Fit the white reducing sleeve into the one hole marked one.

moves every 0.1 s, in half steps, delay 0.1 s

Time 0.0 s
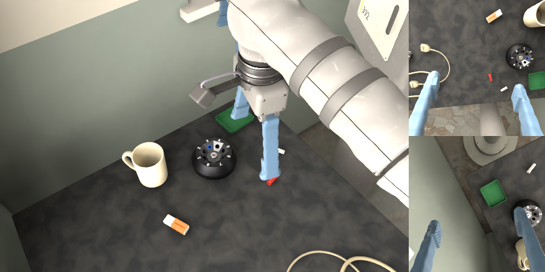C551 R511645445500600500531500405124e516598526 L517628349500600500469500595124e568578285

hold
R502502498500500498500
R508512490500500494500e498504494
R518530476498502484500e494510486
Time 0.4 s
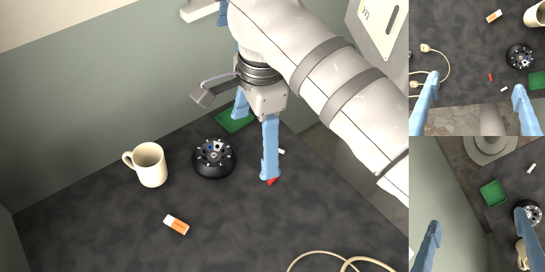C551 R511645445500600500531500405124e516598526 L517628349500600500469500595124e568578285

R534554458496504470500e488518474
R552576440494510458500e484526464
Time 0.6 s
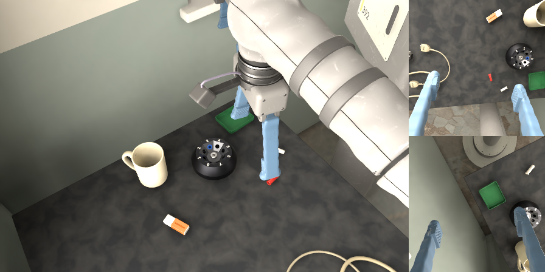C551 R512646444503600500530499405124e515598525 L517628349500600500469500595124e568578285

R570592422492516446500e482536452
R583602405492524436500e480542444
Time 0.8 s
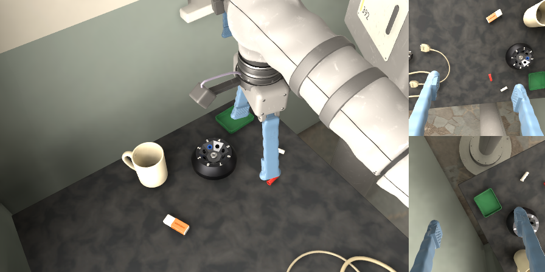C551 R515651440513599498529495404124e514600523 L517628349500600500469500595124e568578285

R593606393492534430500e480548438
R595606385496546426500e482552434
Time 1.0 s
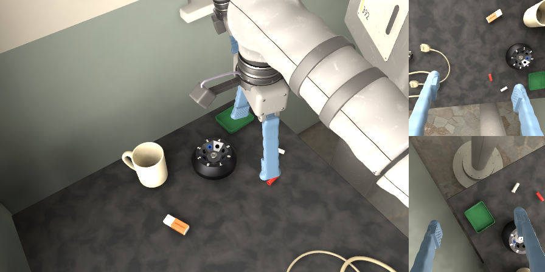C551 R521659433528596496522489403124e512603519 L517628349500600500469500595124e568578285

R591604383500556428500e486554436
R577598386504562432500e490554438
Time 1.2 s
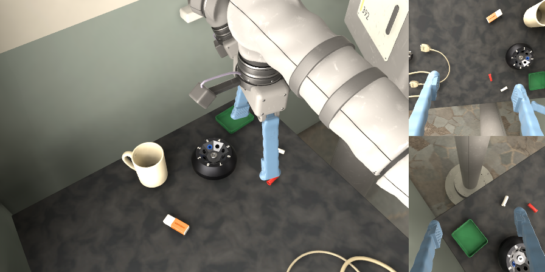C551 R529668424546588491510485402124e510607513 L517628349500600500469500595124e568578285

R561592392508564440500e494552444
R543584404510562450500e498546452
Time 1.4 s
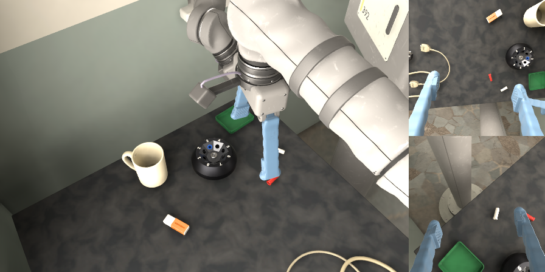C551 R536676415560578483491486401124e509611507 L517628349500600500469500595124e568578285

R528572422510554462500e500538462
R514556442510542474500e500528474
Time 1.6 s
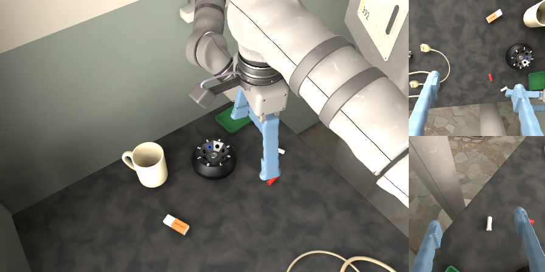C551 R540682407568569475473491404124e509615503 L517628349500600500469500595124e568578285

R506538464506530484500e502518484
R502520480e502510494
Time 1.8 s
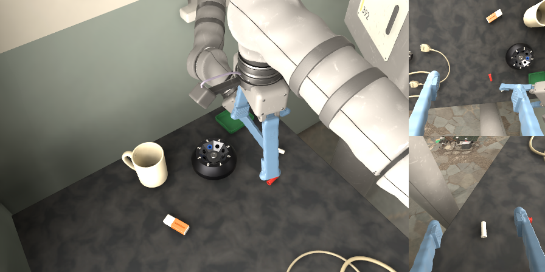C551 R541686403570565469463496407124e509617500 L517628349500600500469500595124e568578285

hold
hold
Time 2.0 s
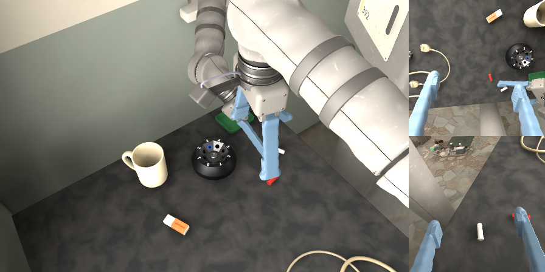C551 R541690400570562465455500411124e509618499 L517628349500600500469500595124e568578285

hold
R500504500500500500460
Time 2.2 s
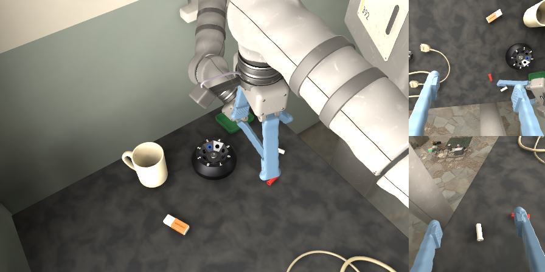C551 R541690399570562464454500411124e509618499 L517628349500600500469500595124e568578285

R500508500500500500460
R500518500500500500460
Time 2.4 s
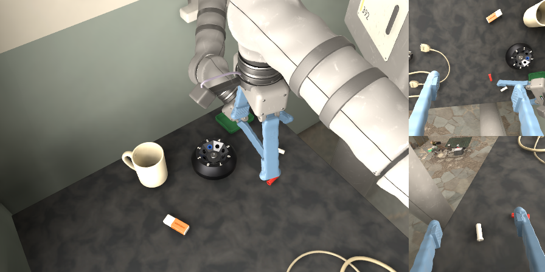C551 R541690399570562464454500411123e509618499 L517628349500600500469500595124e568578285

R502526500500500500460
R502536500500500500460
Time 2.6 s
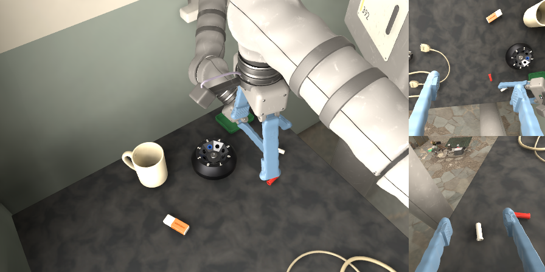C551 R542691399570562464454500411084e509619499 L517628349500600500469500595124e568578285

R502544502500500500460
R502542502500500500460
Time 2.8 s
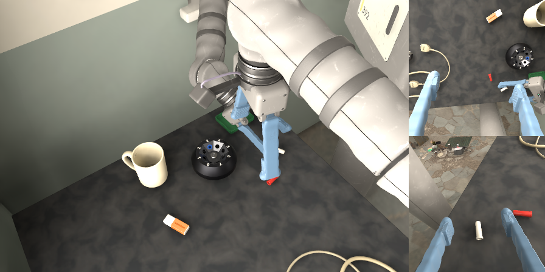C551 R542694399570562464454500411084e509620499 L517628349500600500469500595124e568578285

R502538502500500500460
R500528500
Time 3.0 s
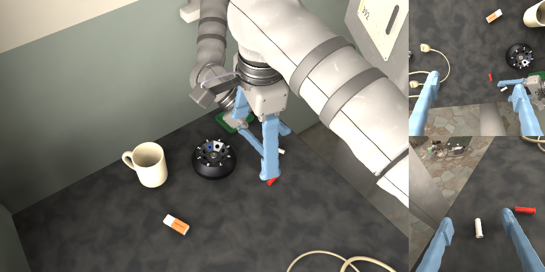C551 R542698399570561464454500411084e510623498 L517628349500600500469500595124e568578285

R500520500
R500512500500502500460
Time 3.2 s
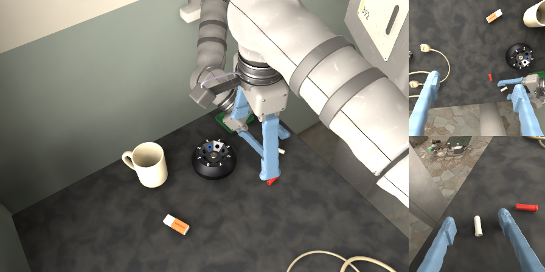C551 R542700400570561464454500411064e510624498 L517628349500600500469500595124e568578285

R500508500500502502460
R500508500500502502490
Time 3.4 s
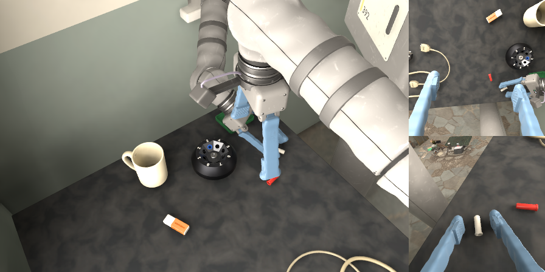C551 R542700400570561464454500411045e510625498 L517628349500600500469500595124e568578285

R500508500500500502490
R500508500500500500490
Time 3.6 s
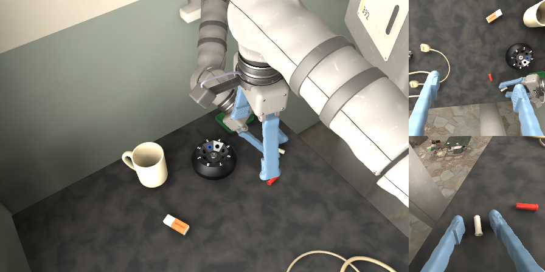C551 R542700400570562464454500411039e510625498 L517628349500600500469500595124e568578285

R500506498500500500473
hold
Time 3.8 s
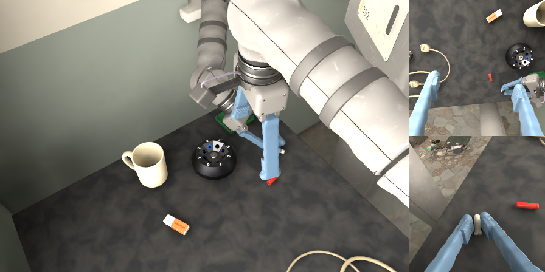C551 R542700400570562464454500411013e510625498 L517628349500600500469500595124e568578285

hold
hold
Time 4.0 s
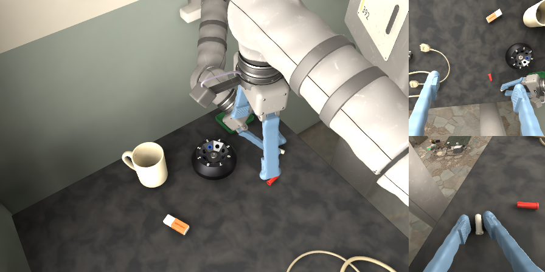C551 R542700400570562464454500411015e510625498 L517628349500600500469500595124e568578285

hold
hold
hold
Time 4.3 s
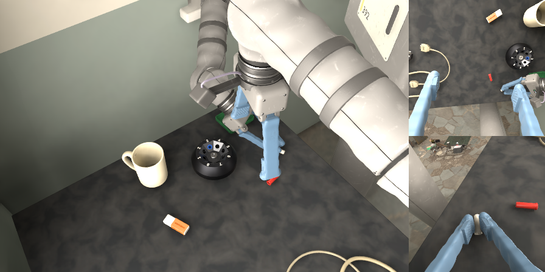C551 R542700400570562464454500411009e510625498 L517628349500600500469500595124e568578285

hold
R502500498502500502500
R500494498504502506500
R498482498508508514500
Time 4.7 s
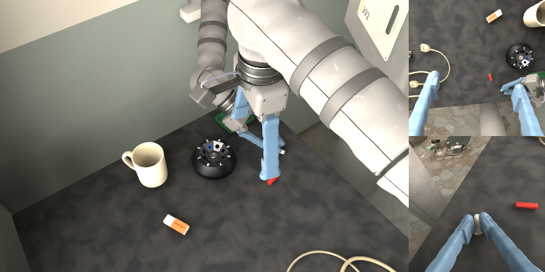C551 R542700400570562464454500411009e510625498 L517628349500600500469500595124e568578285

R494470500512520524500
R484464500520538530500
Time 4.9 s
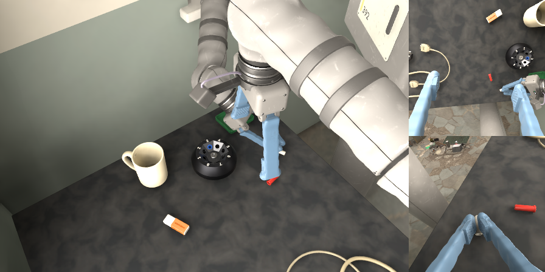C551 R542698399568564464453500412000e510622498 L517628349500600500469500595124e568578285

R478442496524556534500e486370524
R470434494526568532500e488342506
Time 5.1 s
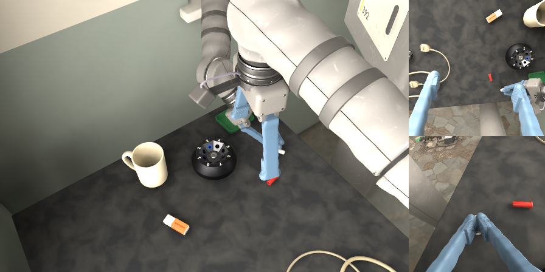C551 R541697399560571462446500416000e509617500 L517628349500600500469500595124e568578285

R470442494522564524500e494352492
R480462496514544512500
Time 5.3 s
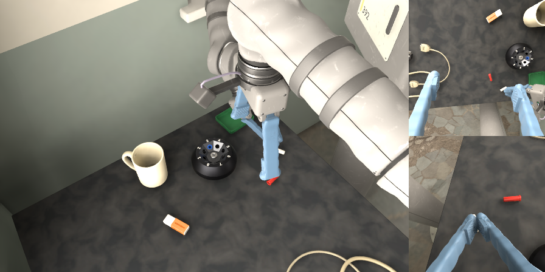C551 R538692399545579459433500426000e507605501 L517628349500600500469500595124e568578285

hold
hold
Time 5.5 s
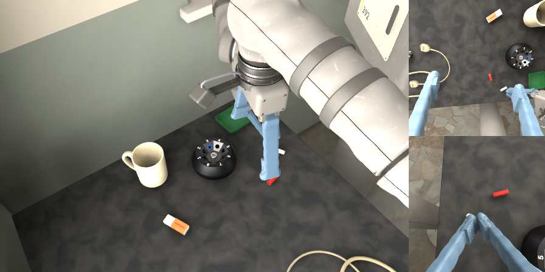C551 R536688398535583457422500437000e507595500 L517628349500600500469500595124e568578285

hold
hold
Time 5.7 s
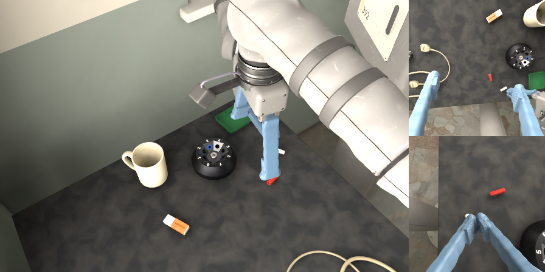C551 R536687398533584457420501440000e507593500 L517628349500600500469500595124e568578285

hold
R508500502498484498527
R516502504494466494500
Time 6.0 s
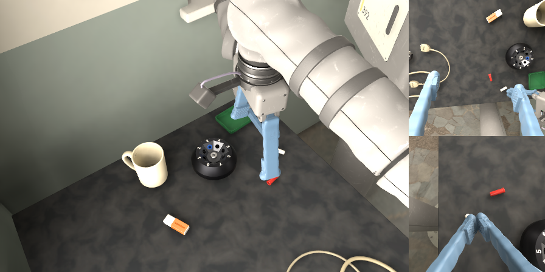C551 R536687398533584457420501441000e507593500 L517628349500600500469500595124e568578285

R524508506484446484500e502592512
R528512510476434472500e506620508
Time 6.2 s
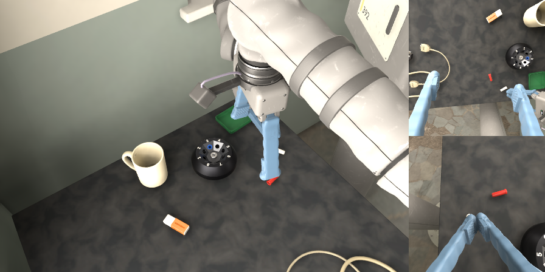C551 R537687399536583458424501435000e507595500 L517628349500600500469500595124e568578285

R526514508472438466500e508622500
R520512504474452466500
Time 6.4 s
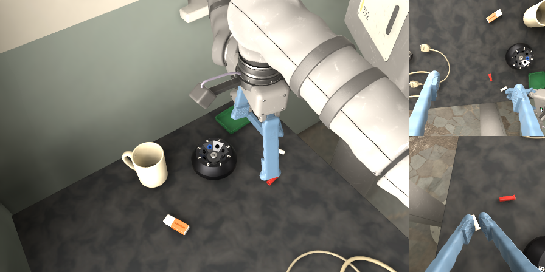C551 R538688399544581460432501427009e507603501 L517628349500600500469500595124e568578285

R514508500482470476500
hold
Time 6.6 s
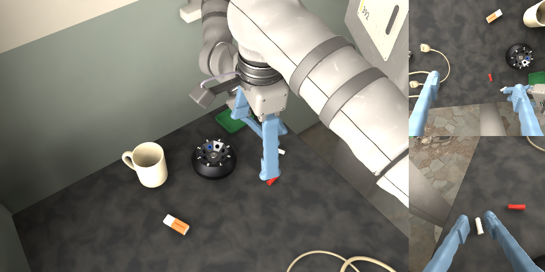C551 R541690400560571464448501415027e508612501 L517628349500600500469500595124e568578285

R502502500496494494500
hold
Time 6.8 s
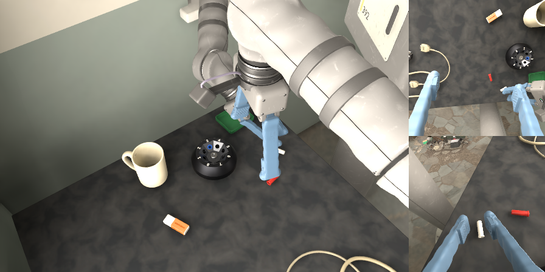C551 R541690400566566465453500412027e508615499 L517628349500600500469500595124e568578285

hold
hold
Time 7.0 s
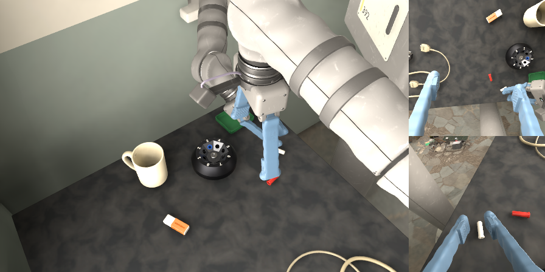C551 R541690400567566465454500411027e508616499 L517628349500600500469500595124e568578285

R502514500
R502528500500502500500
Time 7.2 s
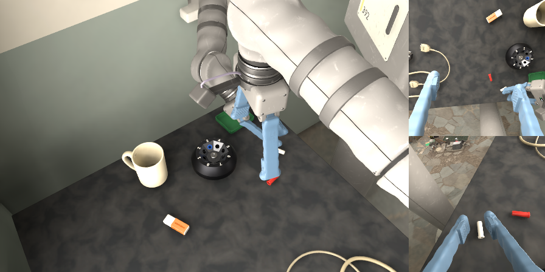C551 R541690400567566465454500411027e508616499 L517628349500600500469500595124e568578285

R502542498
R500546498
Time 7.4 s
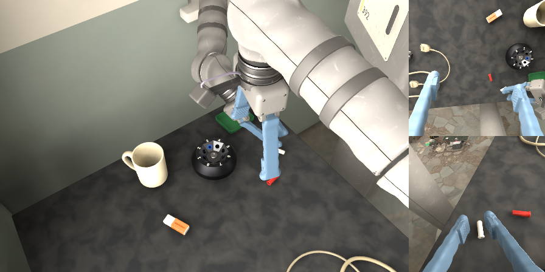C551 R542692400567566465454500411027e509617499 L517628349500600500469500595124e568578285

R500544498
R500538498
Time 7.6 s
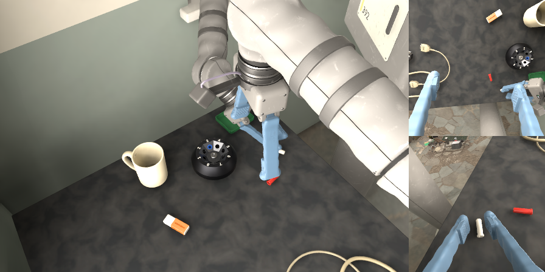C551 R542695400567565465453500412027e509619499 L517628349500600500469500595124e568578285

R500528500
R500520500
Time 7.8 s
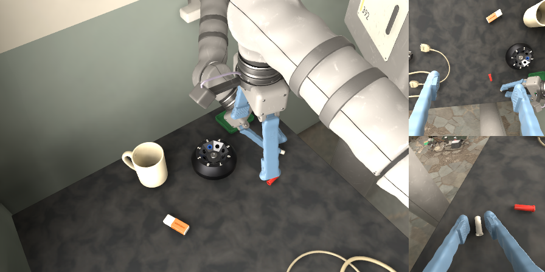C551 R542698399567565465453500412027e509621498 L517628349500600500469500595124e568578285

hold
R500506500
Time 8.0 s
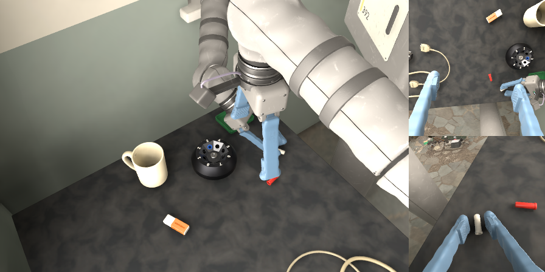C551 R542700399567565465453500412027e510623498 L517628349500600500469500595124e568578285

R500506500500502500490
R500506500500502500490
R500506500500502500490
hold
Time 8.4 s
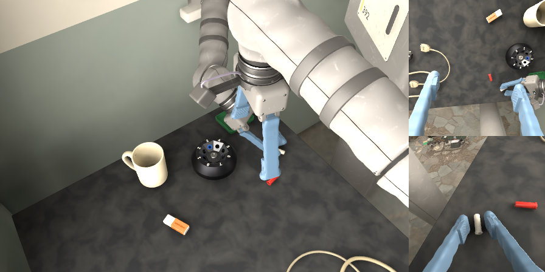C551 R542700399567565464453500412027e510623498 L517628349500600500469500595124e568578285

R500506500500500500490
R502504500500500500491
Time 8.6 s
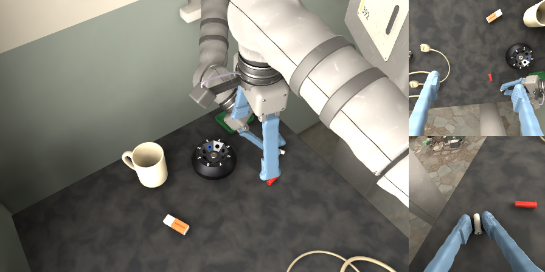C551 R541700399567565464453500412019e510623498 L517628349500600500469500595124e568578285

R502506500500500500491
R502504500500500500495
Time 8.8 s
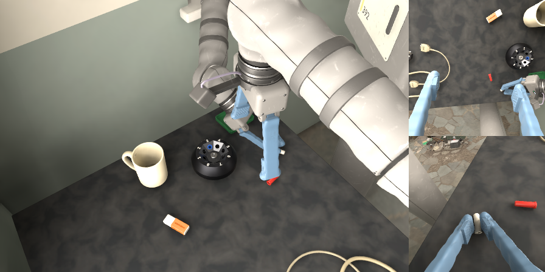C551 R541701399567565464453500412010e510623498 L517628349500600500469500595124e568578285

R502504500500500500495
R502504500500500500495
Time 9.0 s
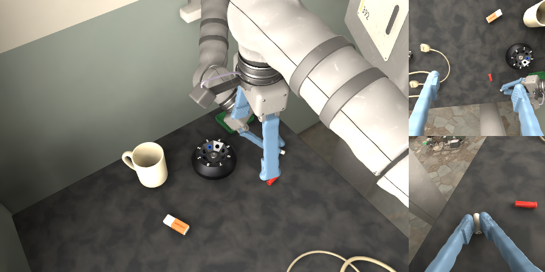C551 R541701399567565464453500412010e510623498 L517628349500600500469500595124e568578285

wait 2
R500500500
R500496500
R500490500
R502482500
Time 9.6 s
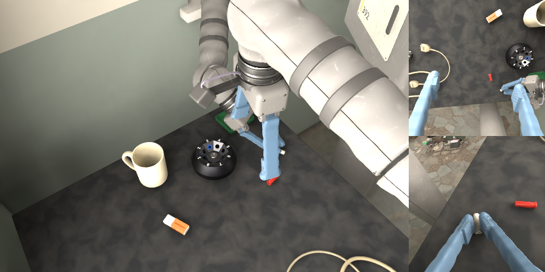C551 R541701399567565464453500412009e510623498 L517628349500600500469500595124e568578285

R500476500
R500474500
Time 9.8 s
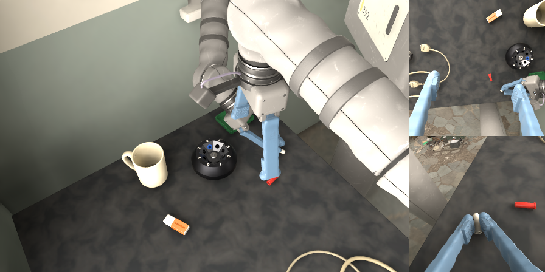C551 R542700399567565464453500412009e510622498 L517628349500600500469500595124e568578285

R500480500
hold
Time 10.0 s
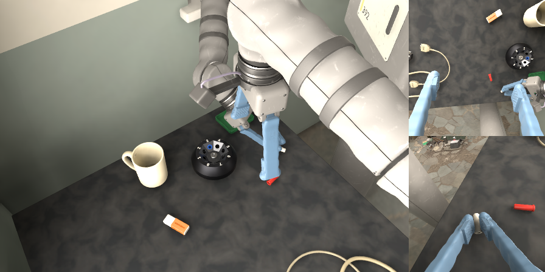C551 R542698399566566464452500412009e509621498 L517628349500600500469500595124e568578285

hold
hold
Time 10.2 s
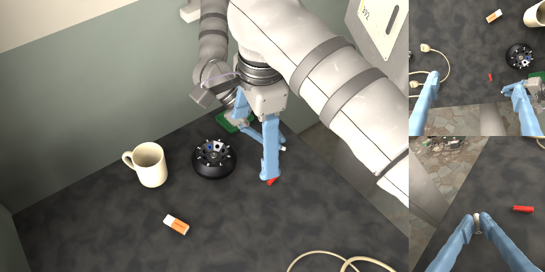C551 R542696399566566464453500412009e509620499 L517628349500600500469500595124e568578285

hold
R500496500502500504500
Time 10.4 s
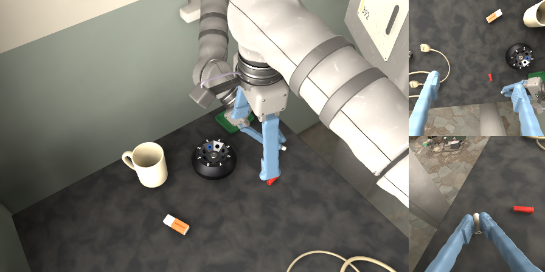C551 R542696399567565464453500412009e509620499 L517628349500600500469500595124e568578285

R498490500504502508500
R496478500508508516500
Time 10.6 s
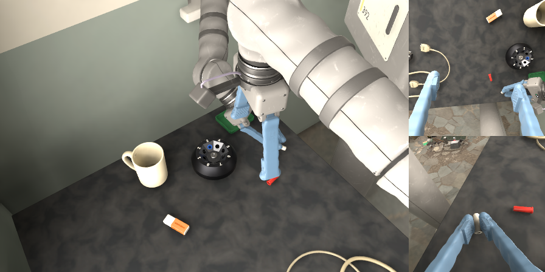C551 R542696399566566464453500412009e509620499 L517628349500600500469500595124e568578285

R492466500514520522500
R486452498520538528500
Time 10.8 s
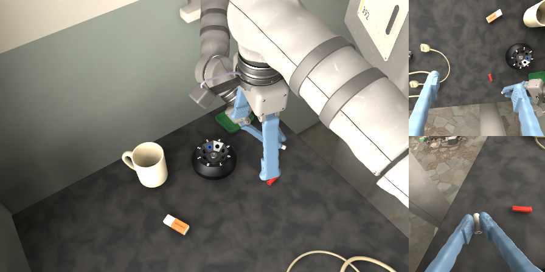C551 R541694399562570465451500413009e509618499 L517628349500600500469500595124e568578285

R478440496526556532500
R466436494528572532500e496348500
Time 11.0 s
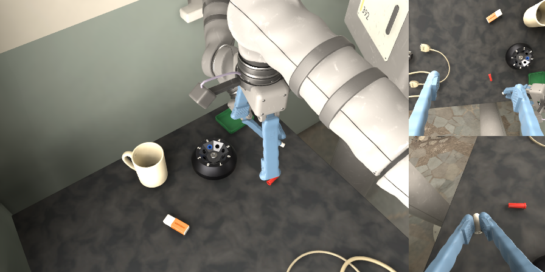C551 R540691399553576463442501419009e508611500 L517628349500600500469500595124e568578285

R458434492530584528500
R446440492532594524500e506362468
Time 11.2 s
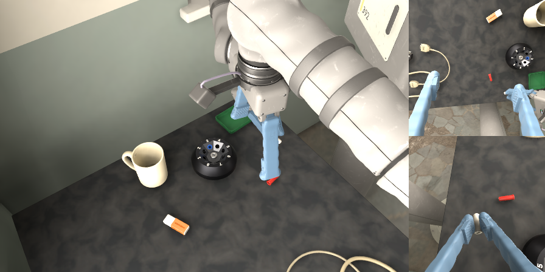C551 R537686399538584461427501432009e507600501 L517628349500600500469500595124e568578285

R432448490538606520500e510386448
R416460489542616514500
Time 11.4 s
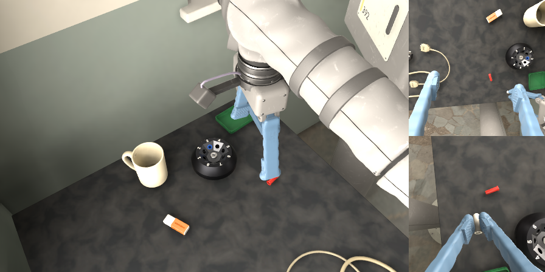C551 R533681398522589461412501452009e507588499 L517628349500600500469500595124e568578285

R406474487546622510500
R400486487544624504500
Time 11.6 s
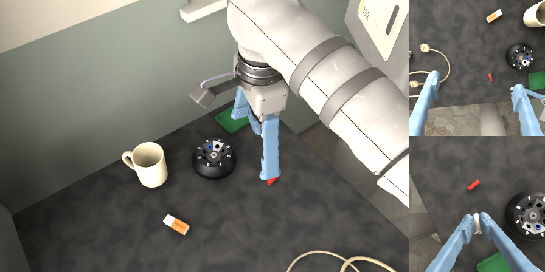C551 R527678398508594467402502481009e508581495 L517628349500600500469500595124e568578285

R400500487538624498500
R404512485528624494500
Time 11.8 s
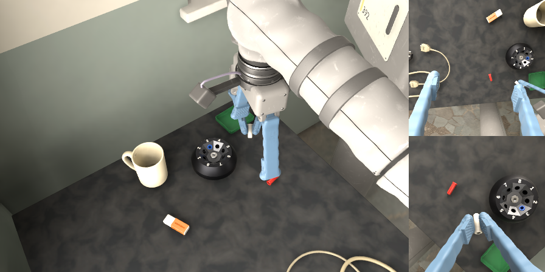C551 R519677397498597478401501514009e509576487 L517628349500600500469500595124e568578285

R406522483518622494500
R414532483510614496500
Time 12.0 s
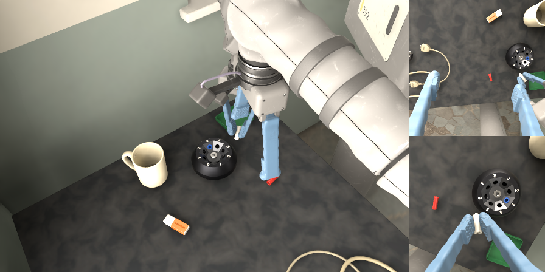C551 R511678395494599487411501546009e509576480 L517628349500600500469500595124e568578285

R422538484506600498500e498532452
R434540486502580500500
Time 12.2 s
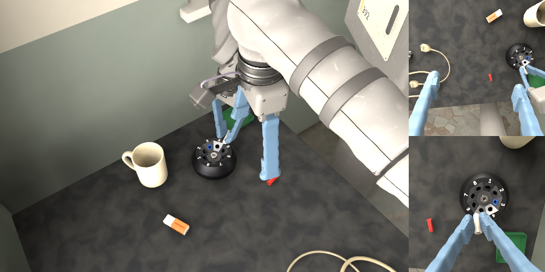C551 R504680394492599492430501571009e509578475 L517628349500600500469500595124e568578285

R448538486500560502500
R462532490500540502500
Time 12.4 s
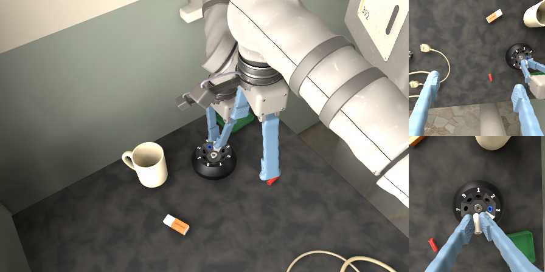C551 R499684393491599494447500585009e508581472 L517628349500600500469500595124e568578285

R474524492
R486516494
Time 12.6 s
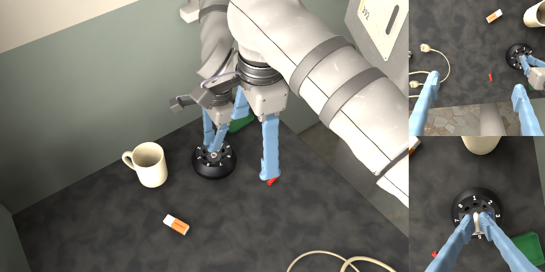C551 R496686392490599495457500590009e508583470 L517628349500600500469500595124e568578285

hold
hold
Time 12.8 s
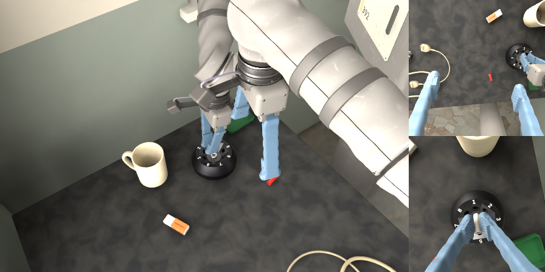C551 R495687392490599496459500591009e508584469 L517628349500600500469500595124e568578285

R498502500
hold
hold
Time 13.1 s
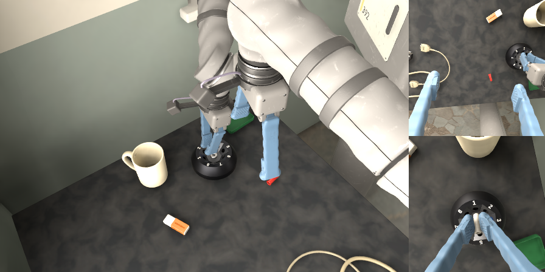C551 R495688392490599496459500591009e508585469 L517628349500600500469500595124e568578285

R500506500
R498512500
R496516498
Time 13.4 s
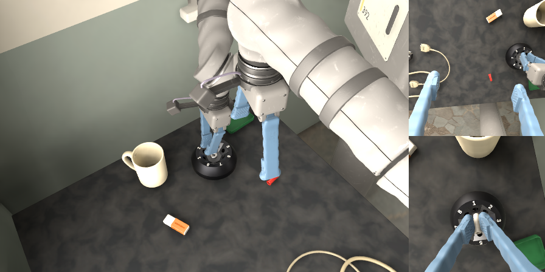C551 R495688392490599496459500591009e508585469 L517628349500600500469500595124e568578285

R494518496
R492516496
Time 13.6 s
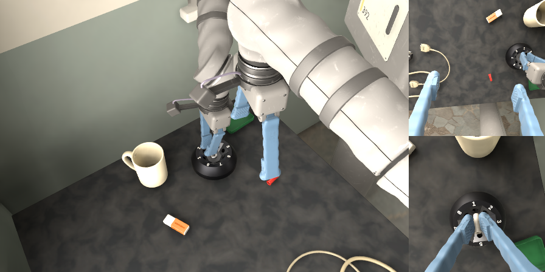C551 R494689392490599496459500591009e508586468 L517628349500600500469500595124e568578285

R492512496498502500500
R492508496
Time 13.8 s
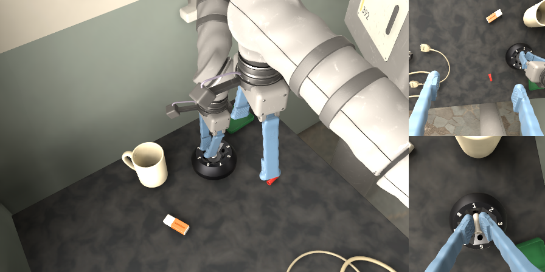C551 R494691391490599496459500591009e508587468 L517628349500600500469500595124e568578285

R492506498
R494506498500500500500
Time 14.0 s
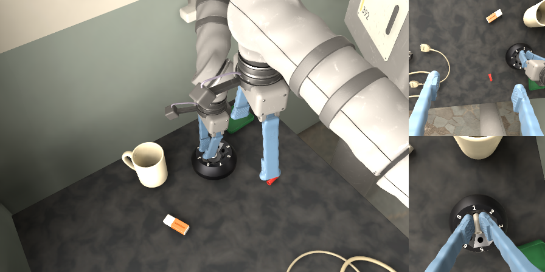C551 R493691391490599495459500591009e508588468 L517628349500600500469500595124e568578285

R496506498
hold
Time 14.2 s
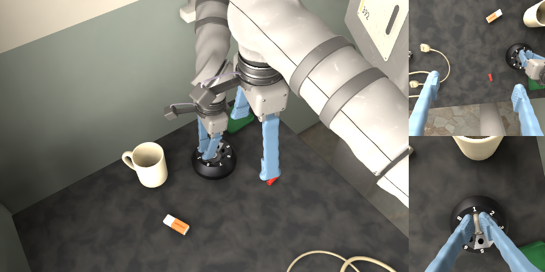C551 R493692391490599495459500591009e508588468 L517628349500600500469500595124e568578285

hold
R500502500
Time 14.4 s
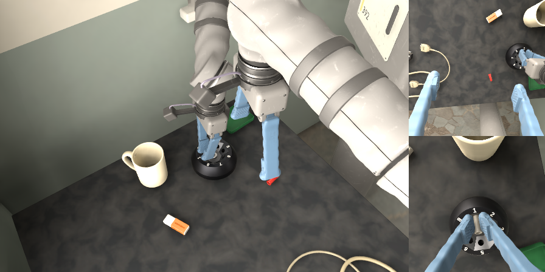C551 R492692391490599495459500591009e508588467 L517628349500600500469500595124e568578285

hold
hold
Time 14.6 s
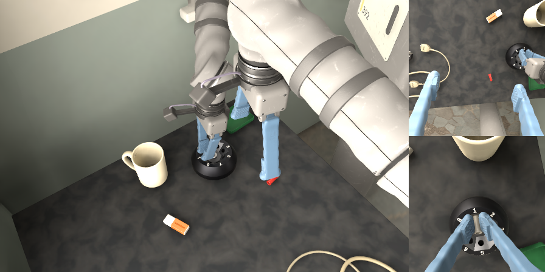C551 R492692391490599495459500591009e508589467 L517628349500600500469500595124e568578285

R498502500
R498504500500500500510
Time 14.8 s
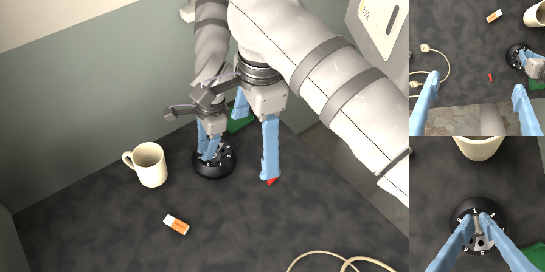C551 R492692391490599495459500591009e508589467 L517628349500600500469500595124e568578285

hold
R498502500
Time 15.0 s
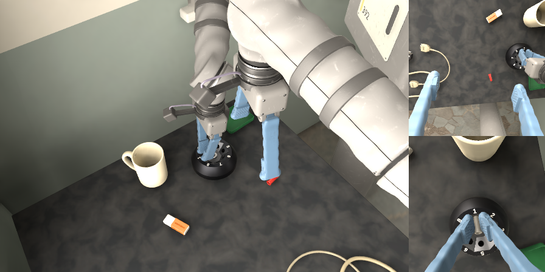C551 R492692390490599495459500591010e508589467 L517628349500600500469500595124e568578285

hold
hold
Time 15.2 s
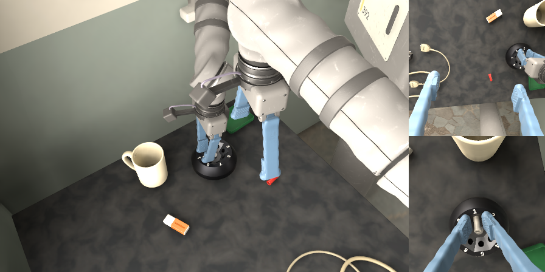C551 R492693390490599495459500591019e508589467 L517628349500600500469500595124e568578285

hold
hold
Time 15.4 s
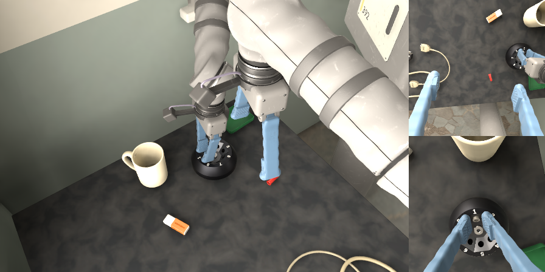C551 R492692391490599495459500591019e508589467 L517628349500600500469500595124e568578285

R504500502502500496481
R510500504502500492500
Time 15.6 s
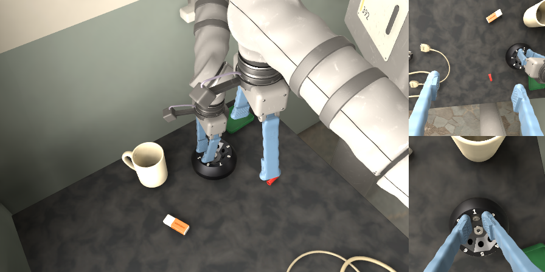C551 R492692391490599495459500591019e508589467 L517628349500600500469500595124e568578285

R518502506506500488500
R522506508506500486500
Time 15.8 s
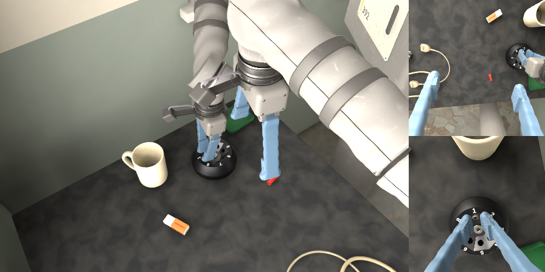C551 R493693391492600496459500591003e508589467 L517628349500600500469500595124e568578285

R518510506506500486500
R510512504506500488500
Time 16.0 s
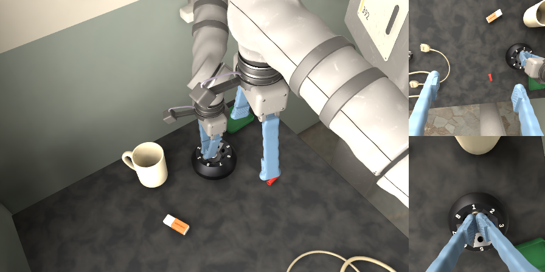C551 R495693391496600498459500591000e508590467 L517628349500600500469500595124e568578285

R502512502
R498510500
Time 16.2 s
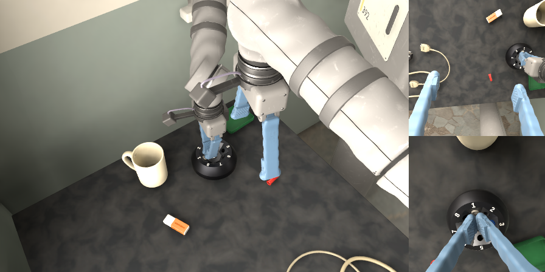C551 R495694392499600499459500591000e508591466 L517628349500600500469500595124e568578285

R496508498
hold
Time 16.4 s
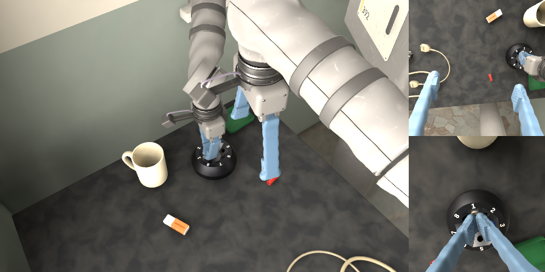C551 R495695392500600500459500591000e508592465 L517628349500600500469500595124e568578285

hold
hold
R504490502
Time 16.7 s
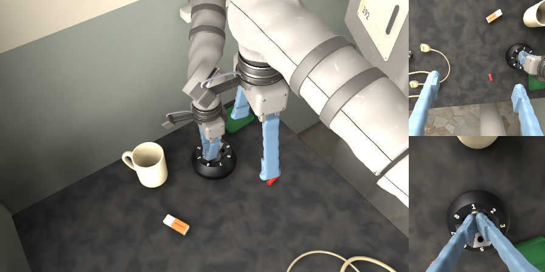C551 R495695392500600500459500591000e508592465 L517628349500600500469500595124e568578285

R512476506500500500540
R520448510500500500540
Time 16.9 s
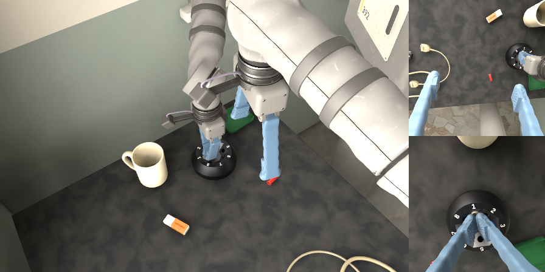C551 R495695392500600500459500591000e508592465 L517628349500600500469500595124e568578285

R524426512500500500540
R520408510500500500540
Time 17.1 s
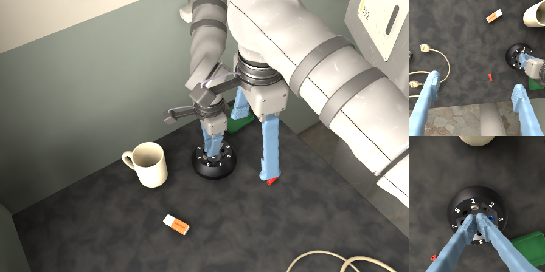C551 R497691393500600500459500591000e508590466 L517628349500600500469500595124e568578285

R516404508500500500540
R510414506500500498540
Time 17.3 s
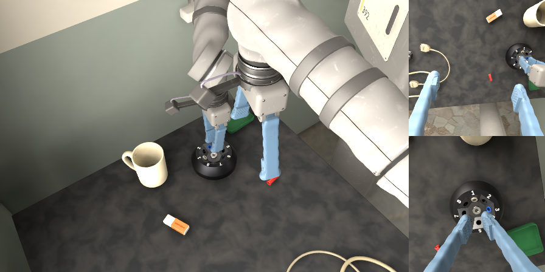C551 R499683393499600500459500591032e508585468 L517628349500600500469500595124e568578285

R506432502500500498540
R504458500502500498540
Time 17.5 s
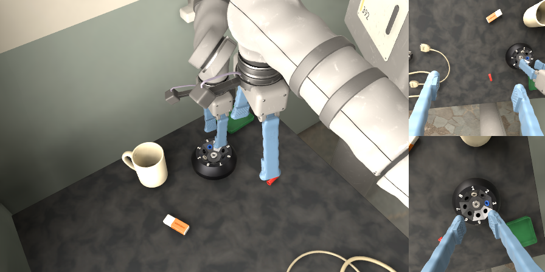C551 R499676394500600499459500591040e509580470 L517628349500600500469500595124e568578285

R502478500502500500540
R500492500500500500540
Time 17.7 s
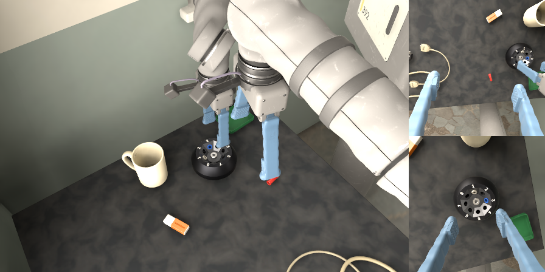C551 R500673394500600500459500591080e509577471 L517628349500600500469500595124e568578285

R500498500500500500540
hold
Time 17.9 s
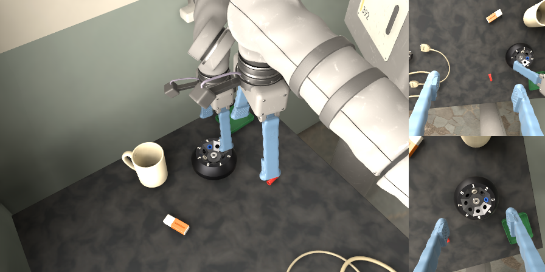C551 R500672394500600500459500591113e510576471 L517628349500600500469500595124e568578285

hold
hold
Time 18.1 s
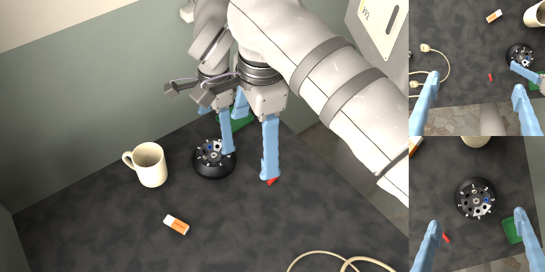C551 R500672394500600500459500591124e510576471 L517628349500600500469500595124e568578285

hold
hold
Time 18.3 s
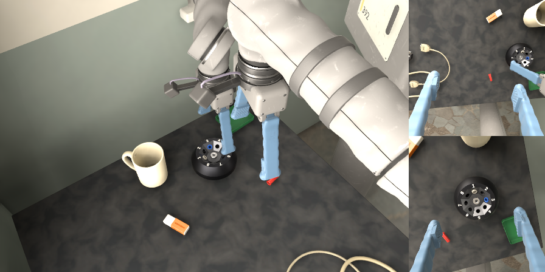C551 R500672394500600500459500591124e510576471 L517628349500600500469500595124e568578285

hold
hold
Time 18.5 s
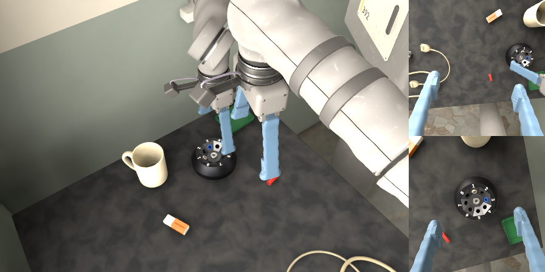C551 R500672394500600500459500591124e510576471 L517628349500600500469500595124e568578285

hold
hold
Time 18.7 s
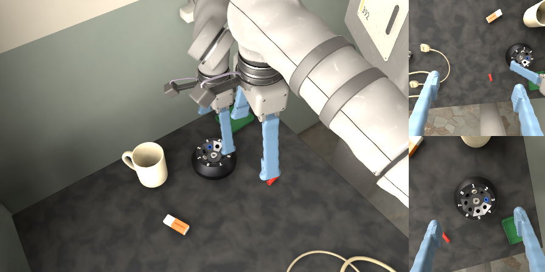C551 R500672394500600500459500591124e510576471 L517628349500600500469500595124e568578285

done
